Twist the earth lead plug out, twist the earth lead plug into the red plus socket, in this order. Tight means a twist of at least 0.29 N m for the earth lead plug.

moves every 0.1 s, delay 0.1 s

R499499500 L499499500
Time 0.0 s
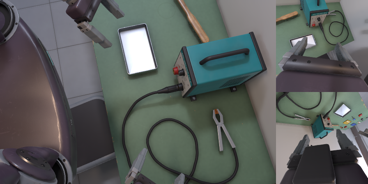C576 R515647242528576559418486556094e482536217 L484650329559573467470483406094e443539344

R499501500 L499501500
R499506500e500507500 L499506500e500507500
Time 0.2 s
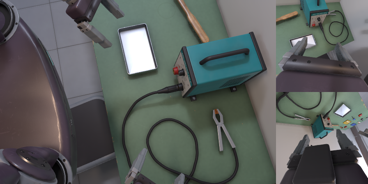C576 R514648242528576559418486556094e482536217 L484650329559574467469483406094e443539344

R500513500e499514501 L500513500e499514500
R500518501e500519501 L500518501e500519500
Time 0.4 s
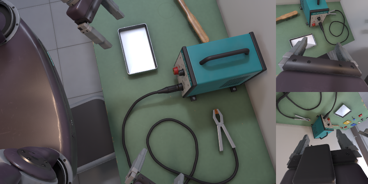C576 R515650241528576559418486556094e482539217 L484653329559574467470483406094e443542344

R499523501e503522499 L499523500e502523502
R499526500e504525497 L499526500e504526503
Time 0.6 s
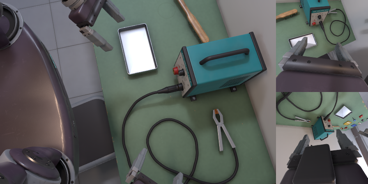C576 R514655242528576559418486556094e483544217 L484658329559574467470483406094e443547344

R499524500e502524499 L500525500e502525501
R500520500e499521501 L500521500e499522499
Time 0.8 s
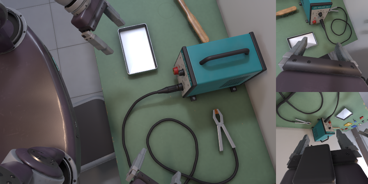C576 R514661242528576559418486556094e483550216 L485664329559573467470483406094e444553345

R499521500e499522500 L499520500e499521500
R499521500e499522500 L498521500e499521500
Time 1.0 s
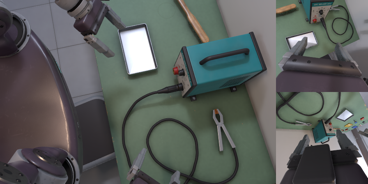C576 R514666242528576559418486556094e483554216 L485669329559573467470483406094e444558345

R499521500e499522500 L499521501e499522500
R499521500e500521500 L500521501e500522500
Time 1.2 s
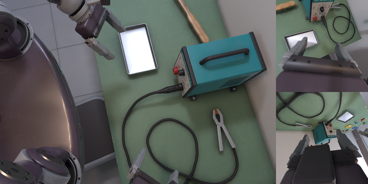C576 R514671242528576559418486556094e483559216 L484674329559573467470483406094e444562345

R500520500e500521500 L500521500e500521500
R500520500e500521501 L499520500e500521500
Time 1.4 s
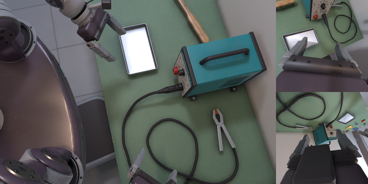C576 R515676242528576559418486556094e483564216 L485678329559574467470483406094e444567345

R499520500e499521501 L499520500e499521500
R499518500e498519501 L499518500e498519498
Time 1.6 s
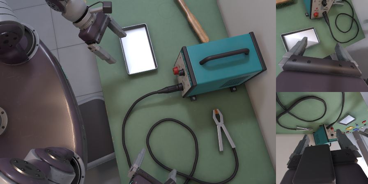C576 R515680242528576559418486556094e483569216 L484683329559573467470483406094e444572345

R499513501e496515503 L499514500e496515497
R499508501e497509502 L499508500e497509498
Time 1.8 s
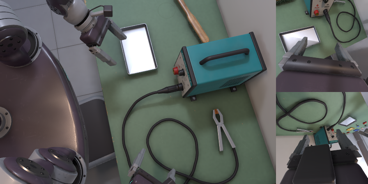C576 R515684242528576559418486556094e482572217 L484687329559574467469483406094e443575344

hold
hold
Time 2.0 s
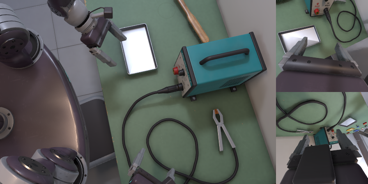C576 R514684242528576559418486556094e482573217 L484687329559573467470483406094e442576344

hold
R497502499499499501500
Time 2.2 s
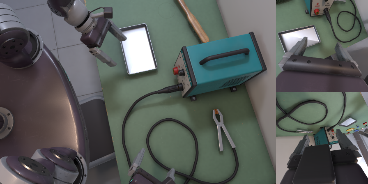C576 R515684242528576559418486556094e482573217 L484687329559574467470483406094e443576344

R491508498496495503500
R484517496491489505500
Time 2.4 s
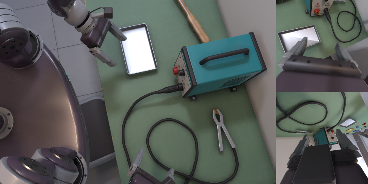C576 R513686241524578558417486554094e483573217 L484687329559574467470483406094e443576344

R477525492487484507500
R474531485482479508500
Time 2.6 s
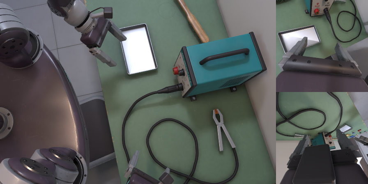C576 R508692240513584553411486544094e485575217 L484687329559574467470483406094e443576344

R475534476477473507500
R484535467473467504500
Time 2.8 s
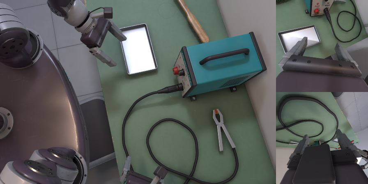C576 R502699235499592539405487528094e490577218 L484687329559574467470483406094e443576344

R500533462471463498500e527515513
R520529465471460490500
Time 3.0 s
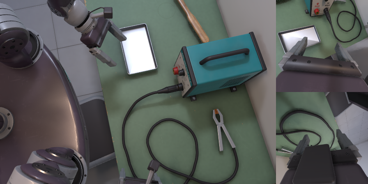C576 R501707226491598518400491502094e496581220 L484687329559574467470483406094e442576344

R540525478475457482500e529519521
R557520500482455476500e530522524
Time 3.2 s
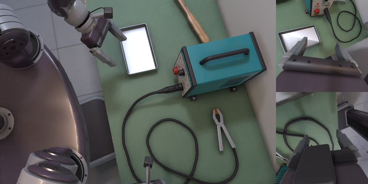C576 R509713220501600497404500470094e502585224 L484687329559574467470483406094e442576343

R566515528491455472500e528523527
R563509556500456471500e523524529
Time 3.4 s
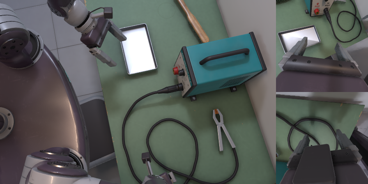C576 R524717225522597494422514439094e509590230 L484687329559574467470483406094e442576344

R549502581510457471500e519525530
R528496595519459474500e516525528
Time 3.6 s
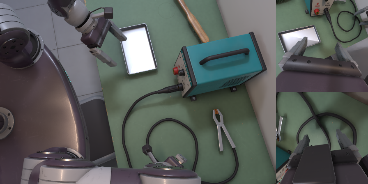C576 R537718248545588516458536417094e513595237 L485687329559574467470483406094e443576344

R507490599524463480500e514524525
R489485592526468486500e511522522 L499499500
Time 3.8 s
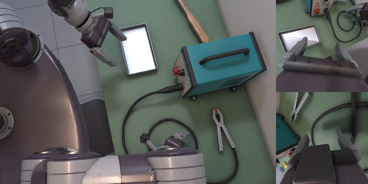C576 R539716264548580536480550416094e516600244 L484687329559574467470483406094e443576344

R477482578526472491500e508521518
R472482561523477495500e506519513
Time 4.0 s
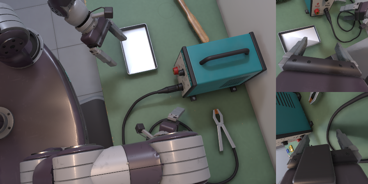C576 R534713282544568559500566425094e517604249 L484687329559574467470483406094e443576344

R474485543518483498500e505515510
R481489527513489499500e504511505
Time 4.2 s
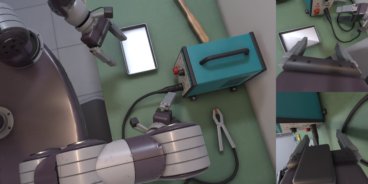C576 R529710292536558573511575434094e518607252 L484687329559574467470483406094e443576344

R490494512507494499500e502507501
R496498503503498500500e502503498
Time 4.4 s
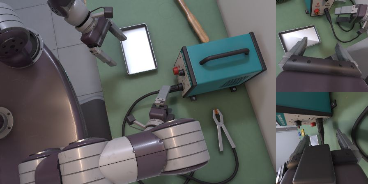C576 R527708295533554577514578439094e518608252 L484687329559574467470483406094e443576344

R499499500e501502498
Re501501499
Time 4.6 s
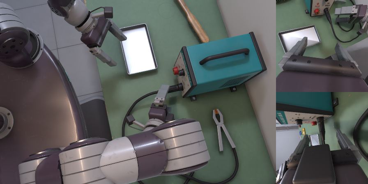C576 R527708295533554578514579440094e519608252 L484687329559574467470483406094e443576344

hold
R503502503504500501460 L498499504
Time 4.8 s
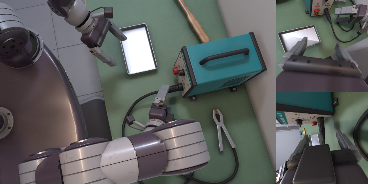C576 R527708295533553578514579440094e519609252 L484687329559574467470483406094e443576344

R510507509511501503460 L496500512
R514511516516501504460 L494500521
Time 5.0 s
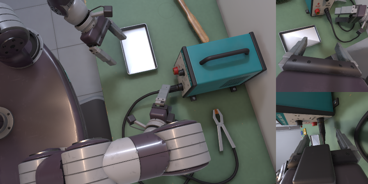C576 R529710297532548582512584446061e521613252 L484687332559573467470483406094e442576346

R514513523518500504483 L493500527
R510511526519500504500 L493500529
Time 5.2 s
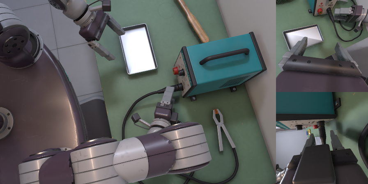C576 R532713302531537588509590458054e523622253 L483687338559573467469483406094e441576351

R507507525519500504500 L492500530
R505504519514501503500 L491499530
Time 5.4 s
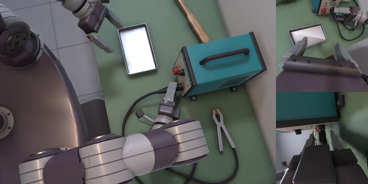C576 R534715308530525592506596472046e524631256 L481687345560573467469482406094e439577355

R503502513 L491499530
R502501508 L493500527
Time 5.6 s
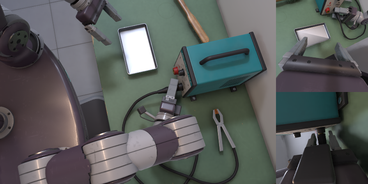C576 R535716311530521593505597477044e523634258 L479687351560573467469482406094e437577359

L494500524
L496500517
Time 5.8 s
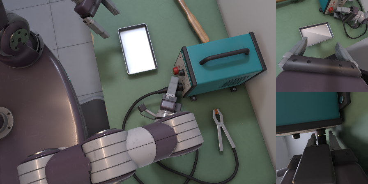C576 R535716312530521593505597477044e523634259 L478687357560573467469482406094e436578363

hold
L499499500
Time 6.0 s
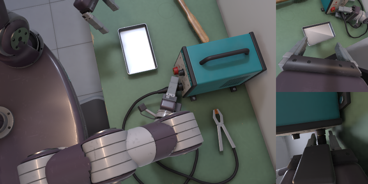C576 R535716312530521593505597477044e523634259 L478687359560573467469482406094e435578364

hold
R499499500501500500460
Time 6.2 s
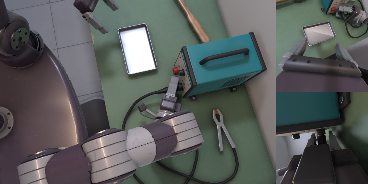C576 R535716312530521593505597477044e523634259 L478687359559573467470483406094e435578363

R499499500501500500460
R499499499500500500460
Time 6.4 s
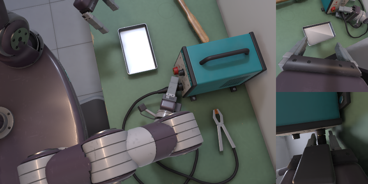C576 R535716312530520593505597477028e523635259 L478687359559573467470483406094e435578363

R500499499500500500490
R500499499500500500490
R500500499500500500490
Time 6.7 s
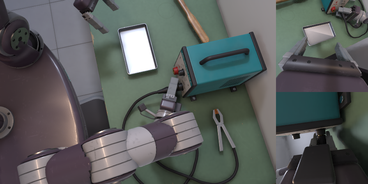C576 R535716312530520593505597478028e523635259 L478687359559573467470483406094e435578363

hold
hold
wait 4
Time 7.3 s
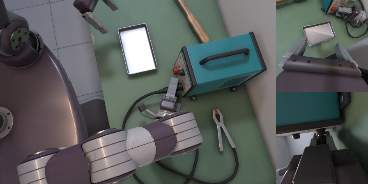C576 R535716312530520593505597477028e523635259 L478687359559573467470483406094e435578363

L499498499
hold
L500499498
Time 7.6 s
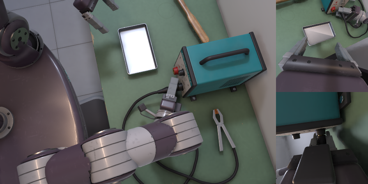C576 R535716312530520593505597477028e523635259 L478687359559573467470483406094e435577363

hold
hold
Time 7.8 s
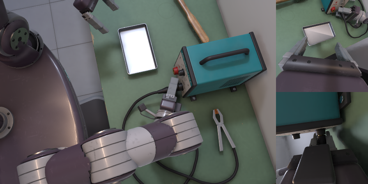C576 R535716312530520593505597477028e523635259 L478687358559573467470483406094e435578363

R500502499492500498500
R500504499485500496500
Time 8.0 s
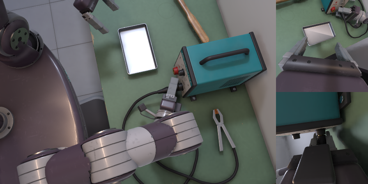C576 R535716312531524592506596473028e523633260 L478687358559573467470483406094e435578363

R500504498482500495500
R500504498481500495500 L499499500
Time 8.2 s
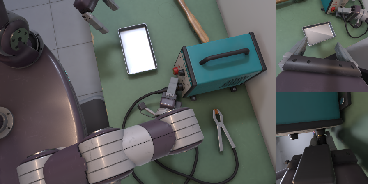C576 R535718311532537587509590458028e522628262 L478687358559573467470483406094e435578363

R500504498481500495500
R500504498481500495500
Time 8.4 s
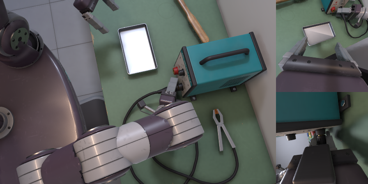C576 R535718311532546583511585449028e520622264 L478687359559573467470483406094e435578363

R500503497481500495500
R500503497482500495500
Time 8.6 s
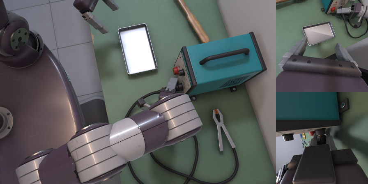C576 R535719310534556575514576437028e517617267 L478687359559573467470483406094e435578363

R499502497482500495500
R499502497482500495500
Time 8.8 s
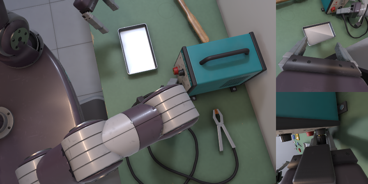C576 R536720310536565567516566427028e514612270 L478687359559573467470483406094e435578363

R499501497483500495500
R499501497483500495500
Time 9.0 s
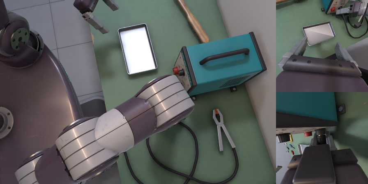C576 R536721309538572558518556419028e511608274 L478687358559573467470483406094e435577363

R500501497482500494500
R500501497482500494500
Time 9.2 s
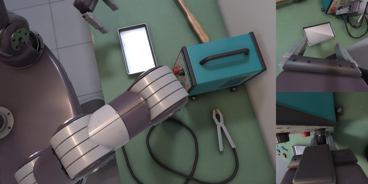C576 R536721308541580544520540410028e508606277 L478687358559573467470483406094e435577363

R500500497483500495500
R500500497483500495500
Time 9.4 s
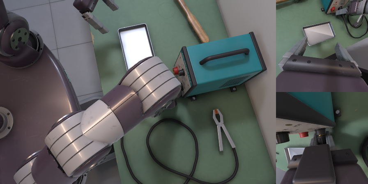C576 R536722307543584533521527406028e504604280 L478687359559573467470483406094e435577363

R500499497482499494500
R500499497482499494500
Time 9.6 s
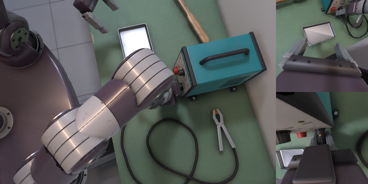C576 R536722305546586521521513403028e501603284 L478687359559573467470483406094e435578363

R500498498483499494500
R500498498483499494500
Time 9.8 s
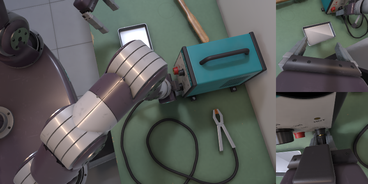C576 R537722305547587513521502402028e499602287 L478687359559573467470483406094e435577363

R500498499483499494500
R500497499483499494500 L499499499
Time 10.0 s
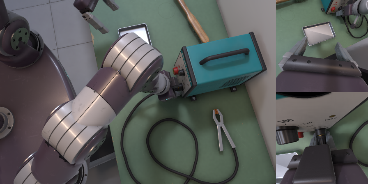C576 R537722304550587501521489403028e497603291 L478687358559573467470483406094e435577363

R500497499483499494500
R500497499482499494500
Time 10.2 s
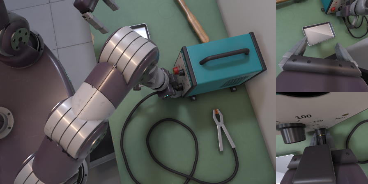C576 R537722302552585489521475405028e495605294 L478687358559573467470483406094e435577363

R500496499482499494500
R500496500483499494500
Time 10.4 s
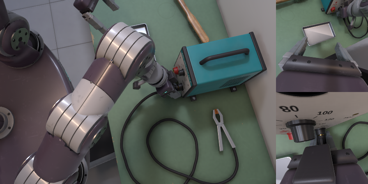C576 R537721301555581478520462410028e493607298 L478687358559573467470483406094e435577363

R500496500483499494500
R500496500482499494500
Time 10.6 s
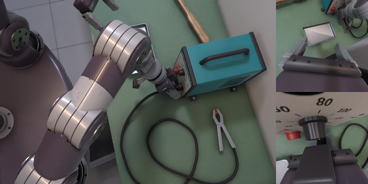C576 R537721300557575467519449416028e491611301 L478687358559573467470483406094e435577363

R500496501482499494500
R500495501483498494500
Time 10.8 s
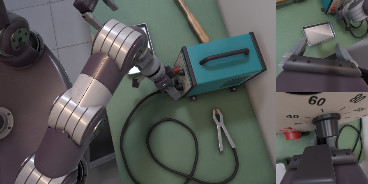C576 R537720299559568457517437424028e489615303 L478687358559573467470483406094e435577363

R500495502483498494500
R499495502483499494500
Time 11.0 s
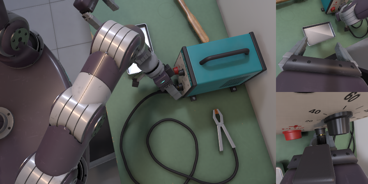C576 R537720299561560449515427433028e488620305 L478687358559573467470483406094e435577363

R499497504490498496500
R499498505497498498500
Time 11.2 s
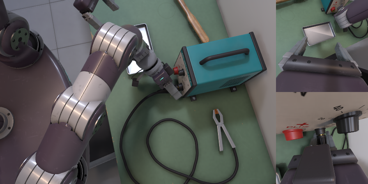C576 R537719298562554444514422440028e487623306 L478687358559573467470483406094e435577363

hold
hold
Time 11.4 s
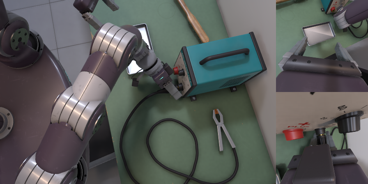C576 R537719298562554444514421440028e487624307 L478687358559573467470483406094e435577363

R497499502496499498500
R496498498492500498500
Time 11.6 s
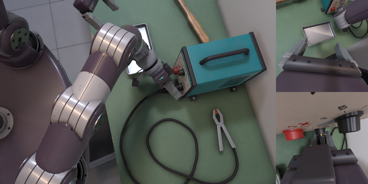C576 R537719298563552442513420442028e487625307 L478687358559573467470483406094e435577363

R496498498492500498500
R496498498492500498500
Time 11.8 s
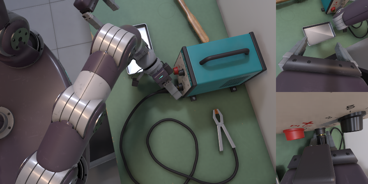C576 R537719298563548439512416447028e487627307 L478687359559573467470482406094e435577363

R496499499494500498500
R496499499495500499500
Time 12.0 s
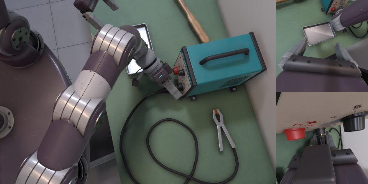C576 R537718297564544437511413451028e486629308 L478687359559573467470483406094e435577363

hold
hold
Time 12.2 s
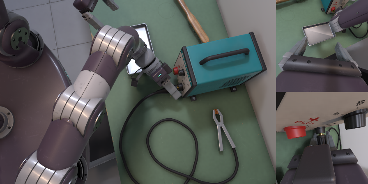C576 R537718297564543436510413452028e486630308 L478687359559573467470483406094e435577363

hold
R495500499
R493500498
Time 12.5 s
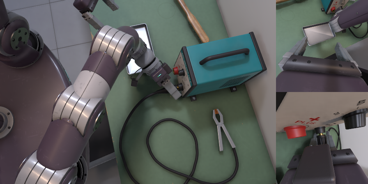C576 R537718297564543436510413452028e485630308 L478687359559573467470483406094e435577363

R490500498500500501500
R490500498
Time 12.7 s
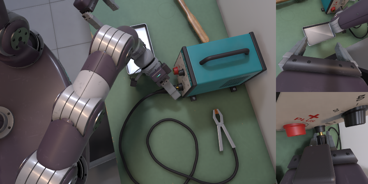C576 R535718297564543436510413452028e485629309 L478687359559573467470483406094e435577363

R491498502500499501500
R493496508
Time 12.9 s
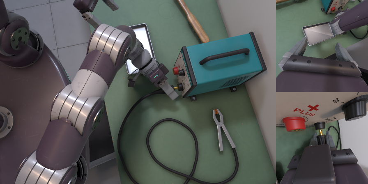C576 R533718297564543437511413452028e483629309 L478687359559573467470482406094e435577363

R493496518501501501500
R493496526502501501500
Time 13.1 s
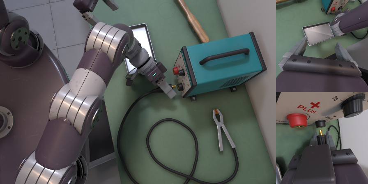C576 R532718300564544437511413451028e481629310 L478687359559573467470483406094e435577363

R495499526
R497502522
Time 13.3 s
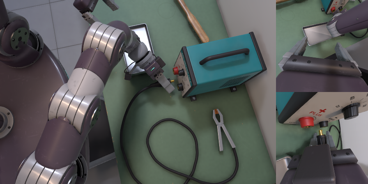C576 R530717307564545438511414450028e480631311 L478687359559573467470483406094e435577363

R499502515
R500501508
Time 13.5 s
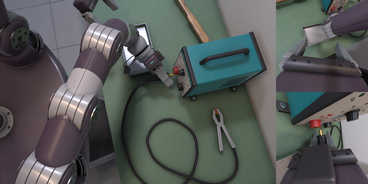C576 R530718311564545437511414450028e479634311 L478687359559573467470483406094e435577363

R500500502
hold
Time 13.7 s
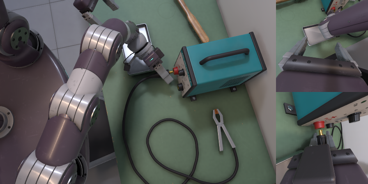C576 R530719313564545438512414450028e478635311 L478687359559573467470483406094e435577363

hold
hold
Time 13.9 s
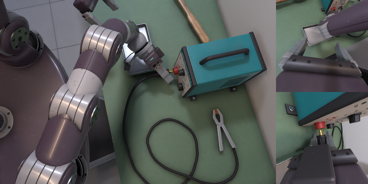C576 R530719313564545438512414450028e478635311 L478687359559573467470483406094e435577363

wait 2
R499498497
hold
R499498499499501500500
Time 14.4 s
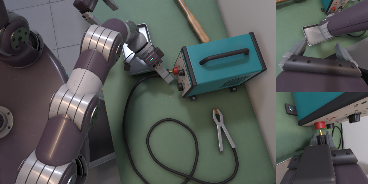C576 R530718312564545438512414450028e479634311 L478687359559573467470483406094e435577363

R499499499
hold
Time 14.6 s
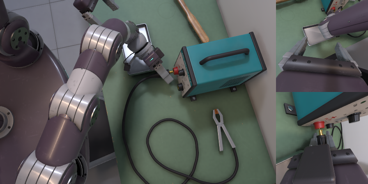C576 R530718312564545437511414450028e478635311 L478687359559573467470483406094e435577363

hold
R500499499
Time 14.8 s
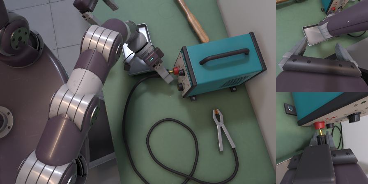C576 R530718312564545437511414450028e478635311 L478687359559573467470483406094e435577363

R501498499
R502498499
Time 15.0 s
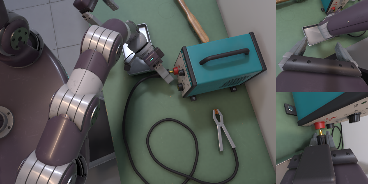C576 R531718312564545437511414450028e479635311 L478687359559573467470483406094e435577363

R502499499
R501499499
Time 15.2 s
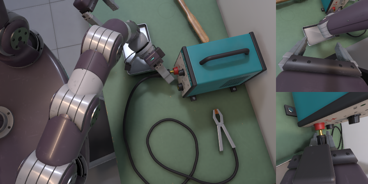C576 R531718313564545437511414450028e479635311 L478687359559573467470483406094e435577363

R501499499
R503498500
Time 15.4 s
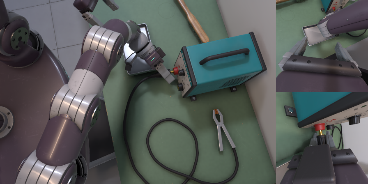C576 R532718313564545437511414450028e479636311 L478687359559573467470483406094e435577363

R504498500
R505498500
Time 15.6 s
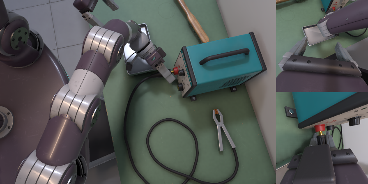C576 R533718313564545437511414450028e480636311 L478687359559573467470483406094e435577363

R505498500
R504498500
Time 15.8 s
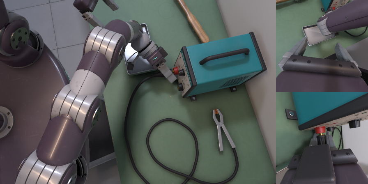C576 R534718313564545437511414450028e480637311 L478687359559573467470483406094e435577363

R502498500
hold
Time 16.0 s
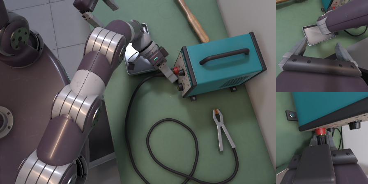C576 R534718313564545437512414450028e481637311 L477687359559573467470483406094e435577363

hold
hold
R501500500507500502500
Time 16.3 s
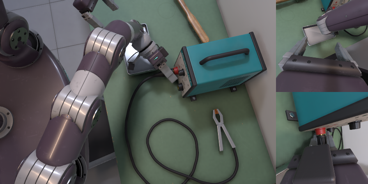C576 R534718313564545437512414450028e481637311 L478687359559573467470483406094e435577363

R500502501514500504500
R500502502517500504500
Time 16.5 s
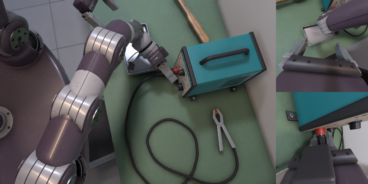C576 R534719313563551441513418444028e482631310 L478687359559573467470483406094e435577363

R500502502517500504500
R500501503517500505500
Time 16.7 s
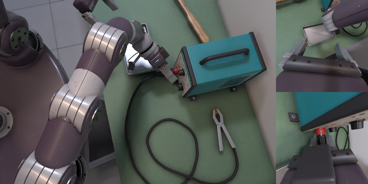C576 R534720314561560448515427433028e483625309 L478687359559573467470483406094e435577363

R500501503517500505500
R500501503517500504500
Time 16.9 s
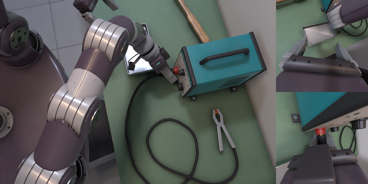C576 R534720315559568457517437424028e484619307 L478687359559573467470483406094e435577363

R500500503517499504500
R499500503518499505500
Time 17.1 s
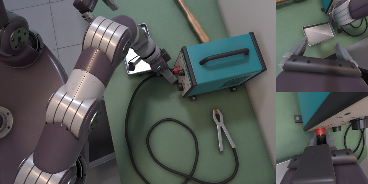C576 R534721316557575466519448417028e485615305 L478687359559573467470483406094e435577363

R499500503517499505500
R499499503517499504500
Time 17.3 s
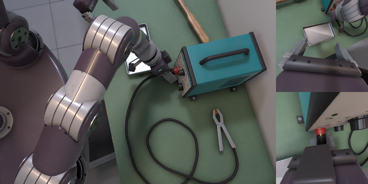C576 R533722317554581480520464409028e487611303 L478687359559573467470482406094e435577363

R499499504517499504500
R499498504517499504500
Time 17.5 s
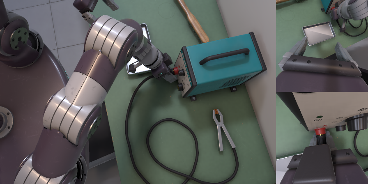C576 R533722318553584488521473406028e489608300 L478687359559573467470482406094e435577363

R499498504517499504500
R499497503517499504500
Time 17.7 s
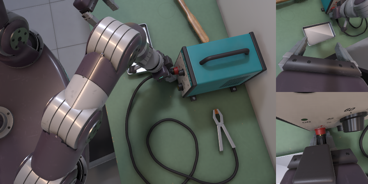C576 R533722319550586499521487403028e490606297 L478687358559573467469483406094e435577363

R499497503517499504500
R499497503517499504500
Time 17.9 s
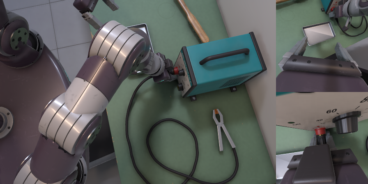C576 R533722320548587511521500402028e492605294 L478687359559573467470482406094e435577363

R499497503517499504500
R499496503517499504500
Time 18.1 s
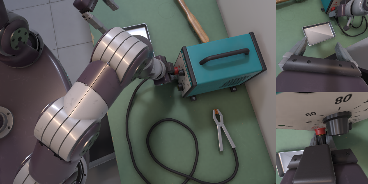C576 R533722321546586523521514403028e493605290 L478687359559573467470482406094e435577363

R499496503517499504500
R499496502518499504500
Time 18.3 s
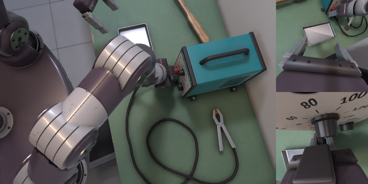C576 R533722322543584534521527406028e495606286 L478687359559573467470482406094e435578363

R499496502518499505500
R499495502517499504500
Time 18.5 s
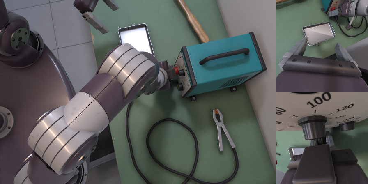C576 R532721323541579545520541411028e497608283 L478687359559573467470482406094e435577363

R499495502517499504500
R499495502518499504500
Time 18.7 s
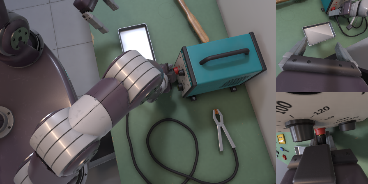C576 R532721324539574555518552417028e500610281 L478687359559573467470482406094e435577363

R499495502518499504500
R499495502518499504500
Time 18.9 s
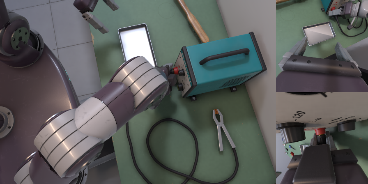C576 R532720325536565567516566427028e502613279 L478687359559573467470482406094e435577363

R499495502518499504500
R499494502517499504500
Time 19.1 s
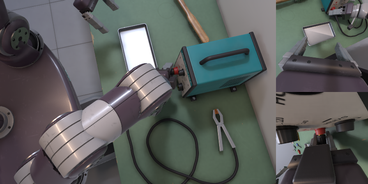C576 R532719326535558573514574434028e505617277 L478687359559573467470483406094e435577363

R499494502517499504500
R499494502518499505500
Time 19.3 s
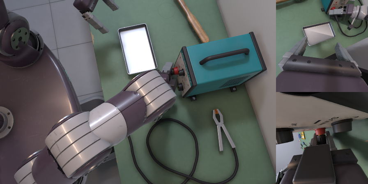C576 R532718326533547582512584447028e507621275 L478687359559573467470483406094e435577363

R499494501518500505500
R500494501518500505500
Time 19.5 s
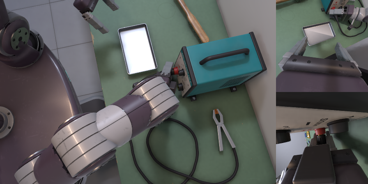C576 R532718327532539586510589456028e509626274 L478687358559573467470483406094e435577363

R500494501518499505500e525526503 Le500500499
R500495500515500504500
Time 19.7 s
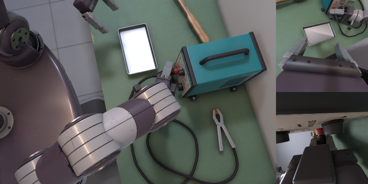C576 R532717327531529591507594468028e514632274 L478687358559573467470483406094e435577363

R500496500512500503500
R500496500510500502500
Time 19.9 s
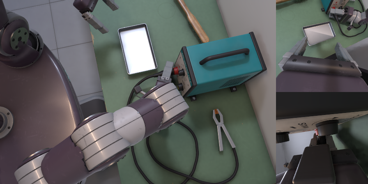C576 R531716327531521593505597477028e516635274 L478687359559573467470483406094e435577363

R500497500507500502500
hold
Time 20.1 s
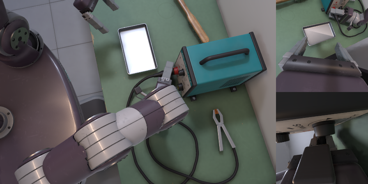C576 R531716327530516594504598482028e516637274 L478687358559573467470483406094e435578363

hold
R500499500503499500516
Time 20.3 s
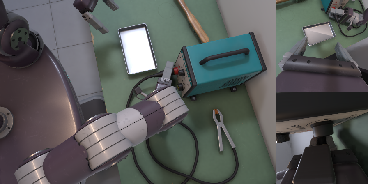C576 R531716327530515594504598483028e516637274 L478687359559573467470483406094e435578363

hold
R499499499
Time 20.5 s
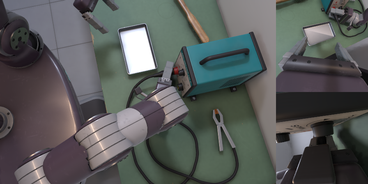C576 R532716328530514595504599484044e516638273 L478687359559573467470483406094e435578363

R499499498
R499499498500500500500
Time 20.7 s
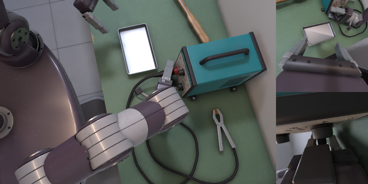C576 R532715328529513595504599485044e516638273 L478687359559573467470483406094e435578363

R498499496
R496497490
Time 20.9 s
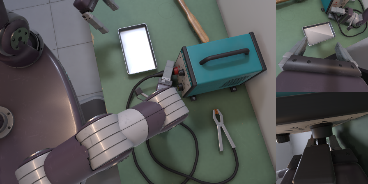C576 R532715327530514595504599485044e516638273 L478687359559573467470483406094e435578363

R494495482
R492492474498500500500
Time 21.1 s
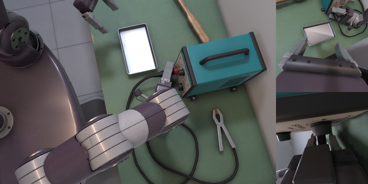C576 R531715325530514595504599485044e517637270 L478687359559573467470483406094e435578363

R490489468495500499500
R488482467491500497500
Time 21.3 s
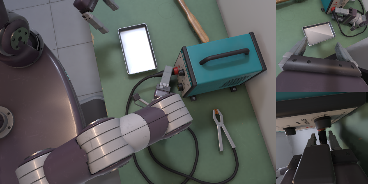C576 R529713318530516594504598482044e519633265 L478687359559573467470482406094e435578363

R486476469488500497500
R485470476488500497500
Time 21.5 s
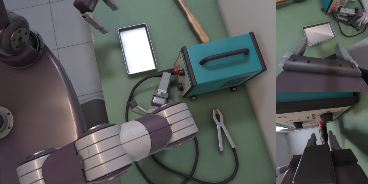C576 R526709311531523592506596474044e519624260 L478687358559573467470483406094e435578363

R485467482489500497500
R487468487491499498500
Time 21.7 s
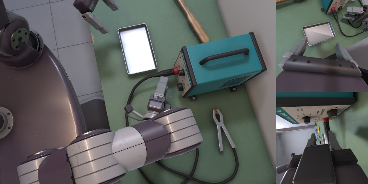C576 R523702306532531590508593465044e517613258 L478687358559573467469483406094e435578363

R490471491494499499500
R494483495497499499500
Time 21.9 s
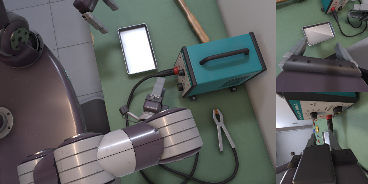C576 R520695304532536588509591459044e514604256 L478687358559573467469482406094e435578363

R498494499
R500498500500500500500
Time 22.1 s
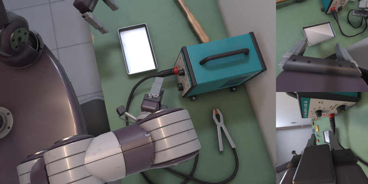C576 R520692303531538587510590458044e513602256 L478687358559573467470483406094e435578363

hold
hold
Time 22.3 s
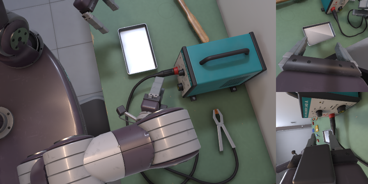C576 R520692303532538587509590458044e513602256 L478687358559573467470483406094e435578363

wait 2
R499500499
hold
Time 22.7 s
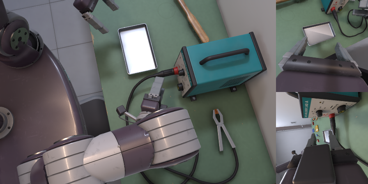C576 R520692303532538587509590458044e513602256 L478687358559573467470483406094e435578363

hold
hold
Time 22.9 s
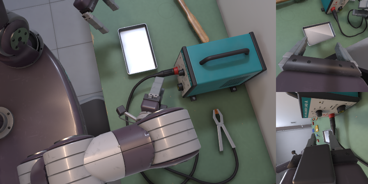C576 R520692303532538587509590458044e513602256 L478687358559573467470483406094e435578363

hold
hold
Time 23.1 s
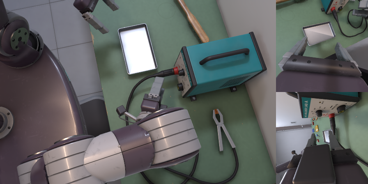C576 R520692303532538587509590458044e513602256 L478687358559573467470483406094e435578363

hold
hold
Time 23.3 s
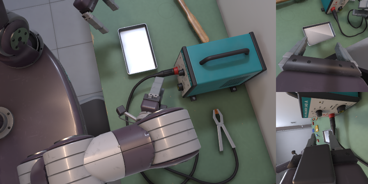C576 R520692303532538587509590458044e513602256 L478687358559573467470483406094e435578363

hold
hold
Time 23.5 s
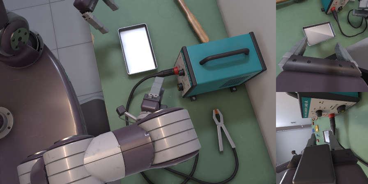C576 R520692303532538587509590458044e513602256 L478687358559573467470483406094e435578363

done
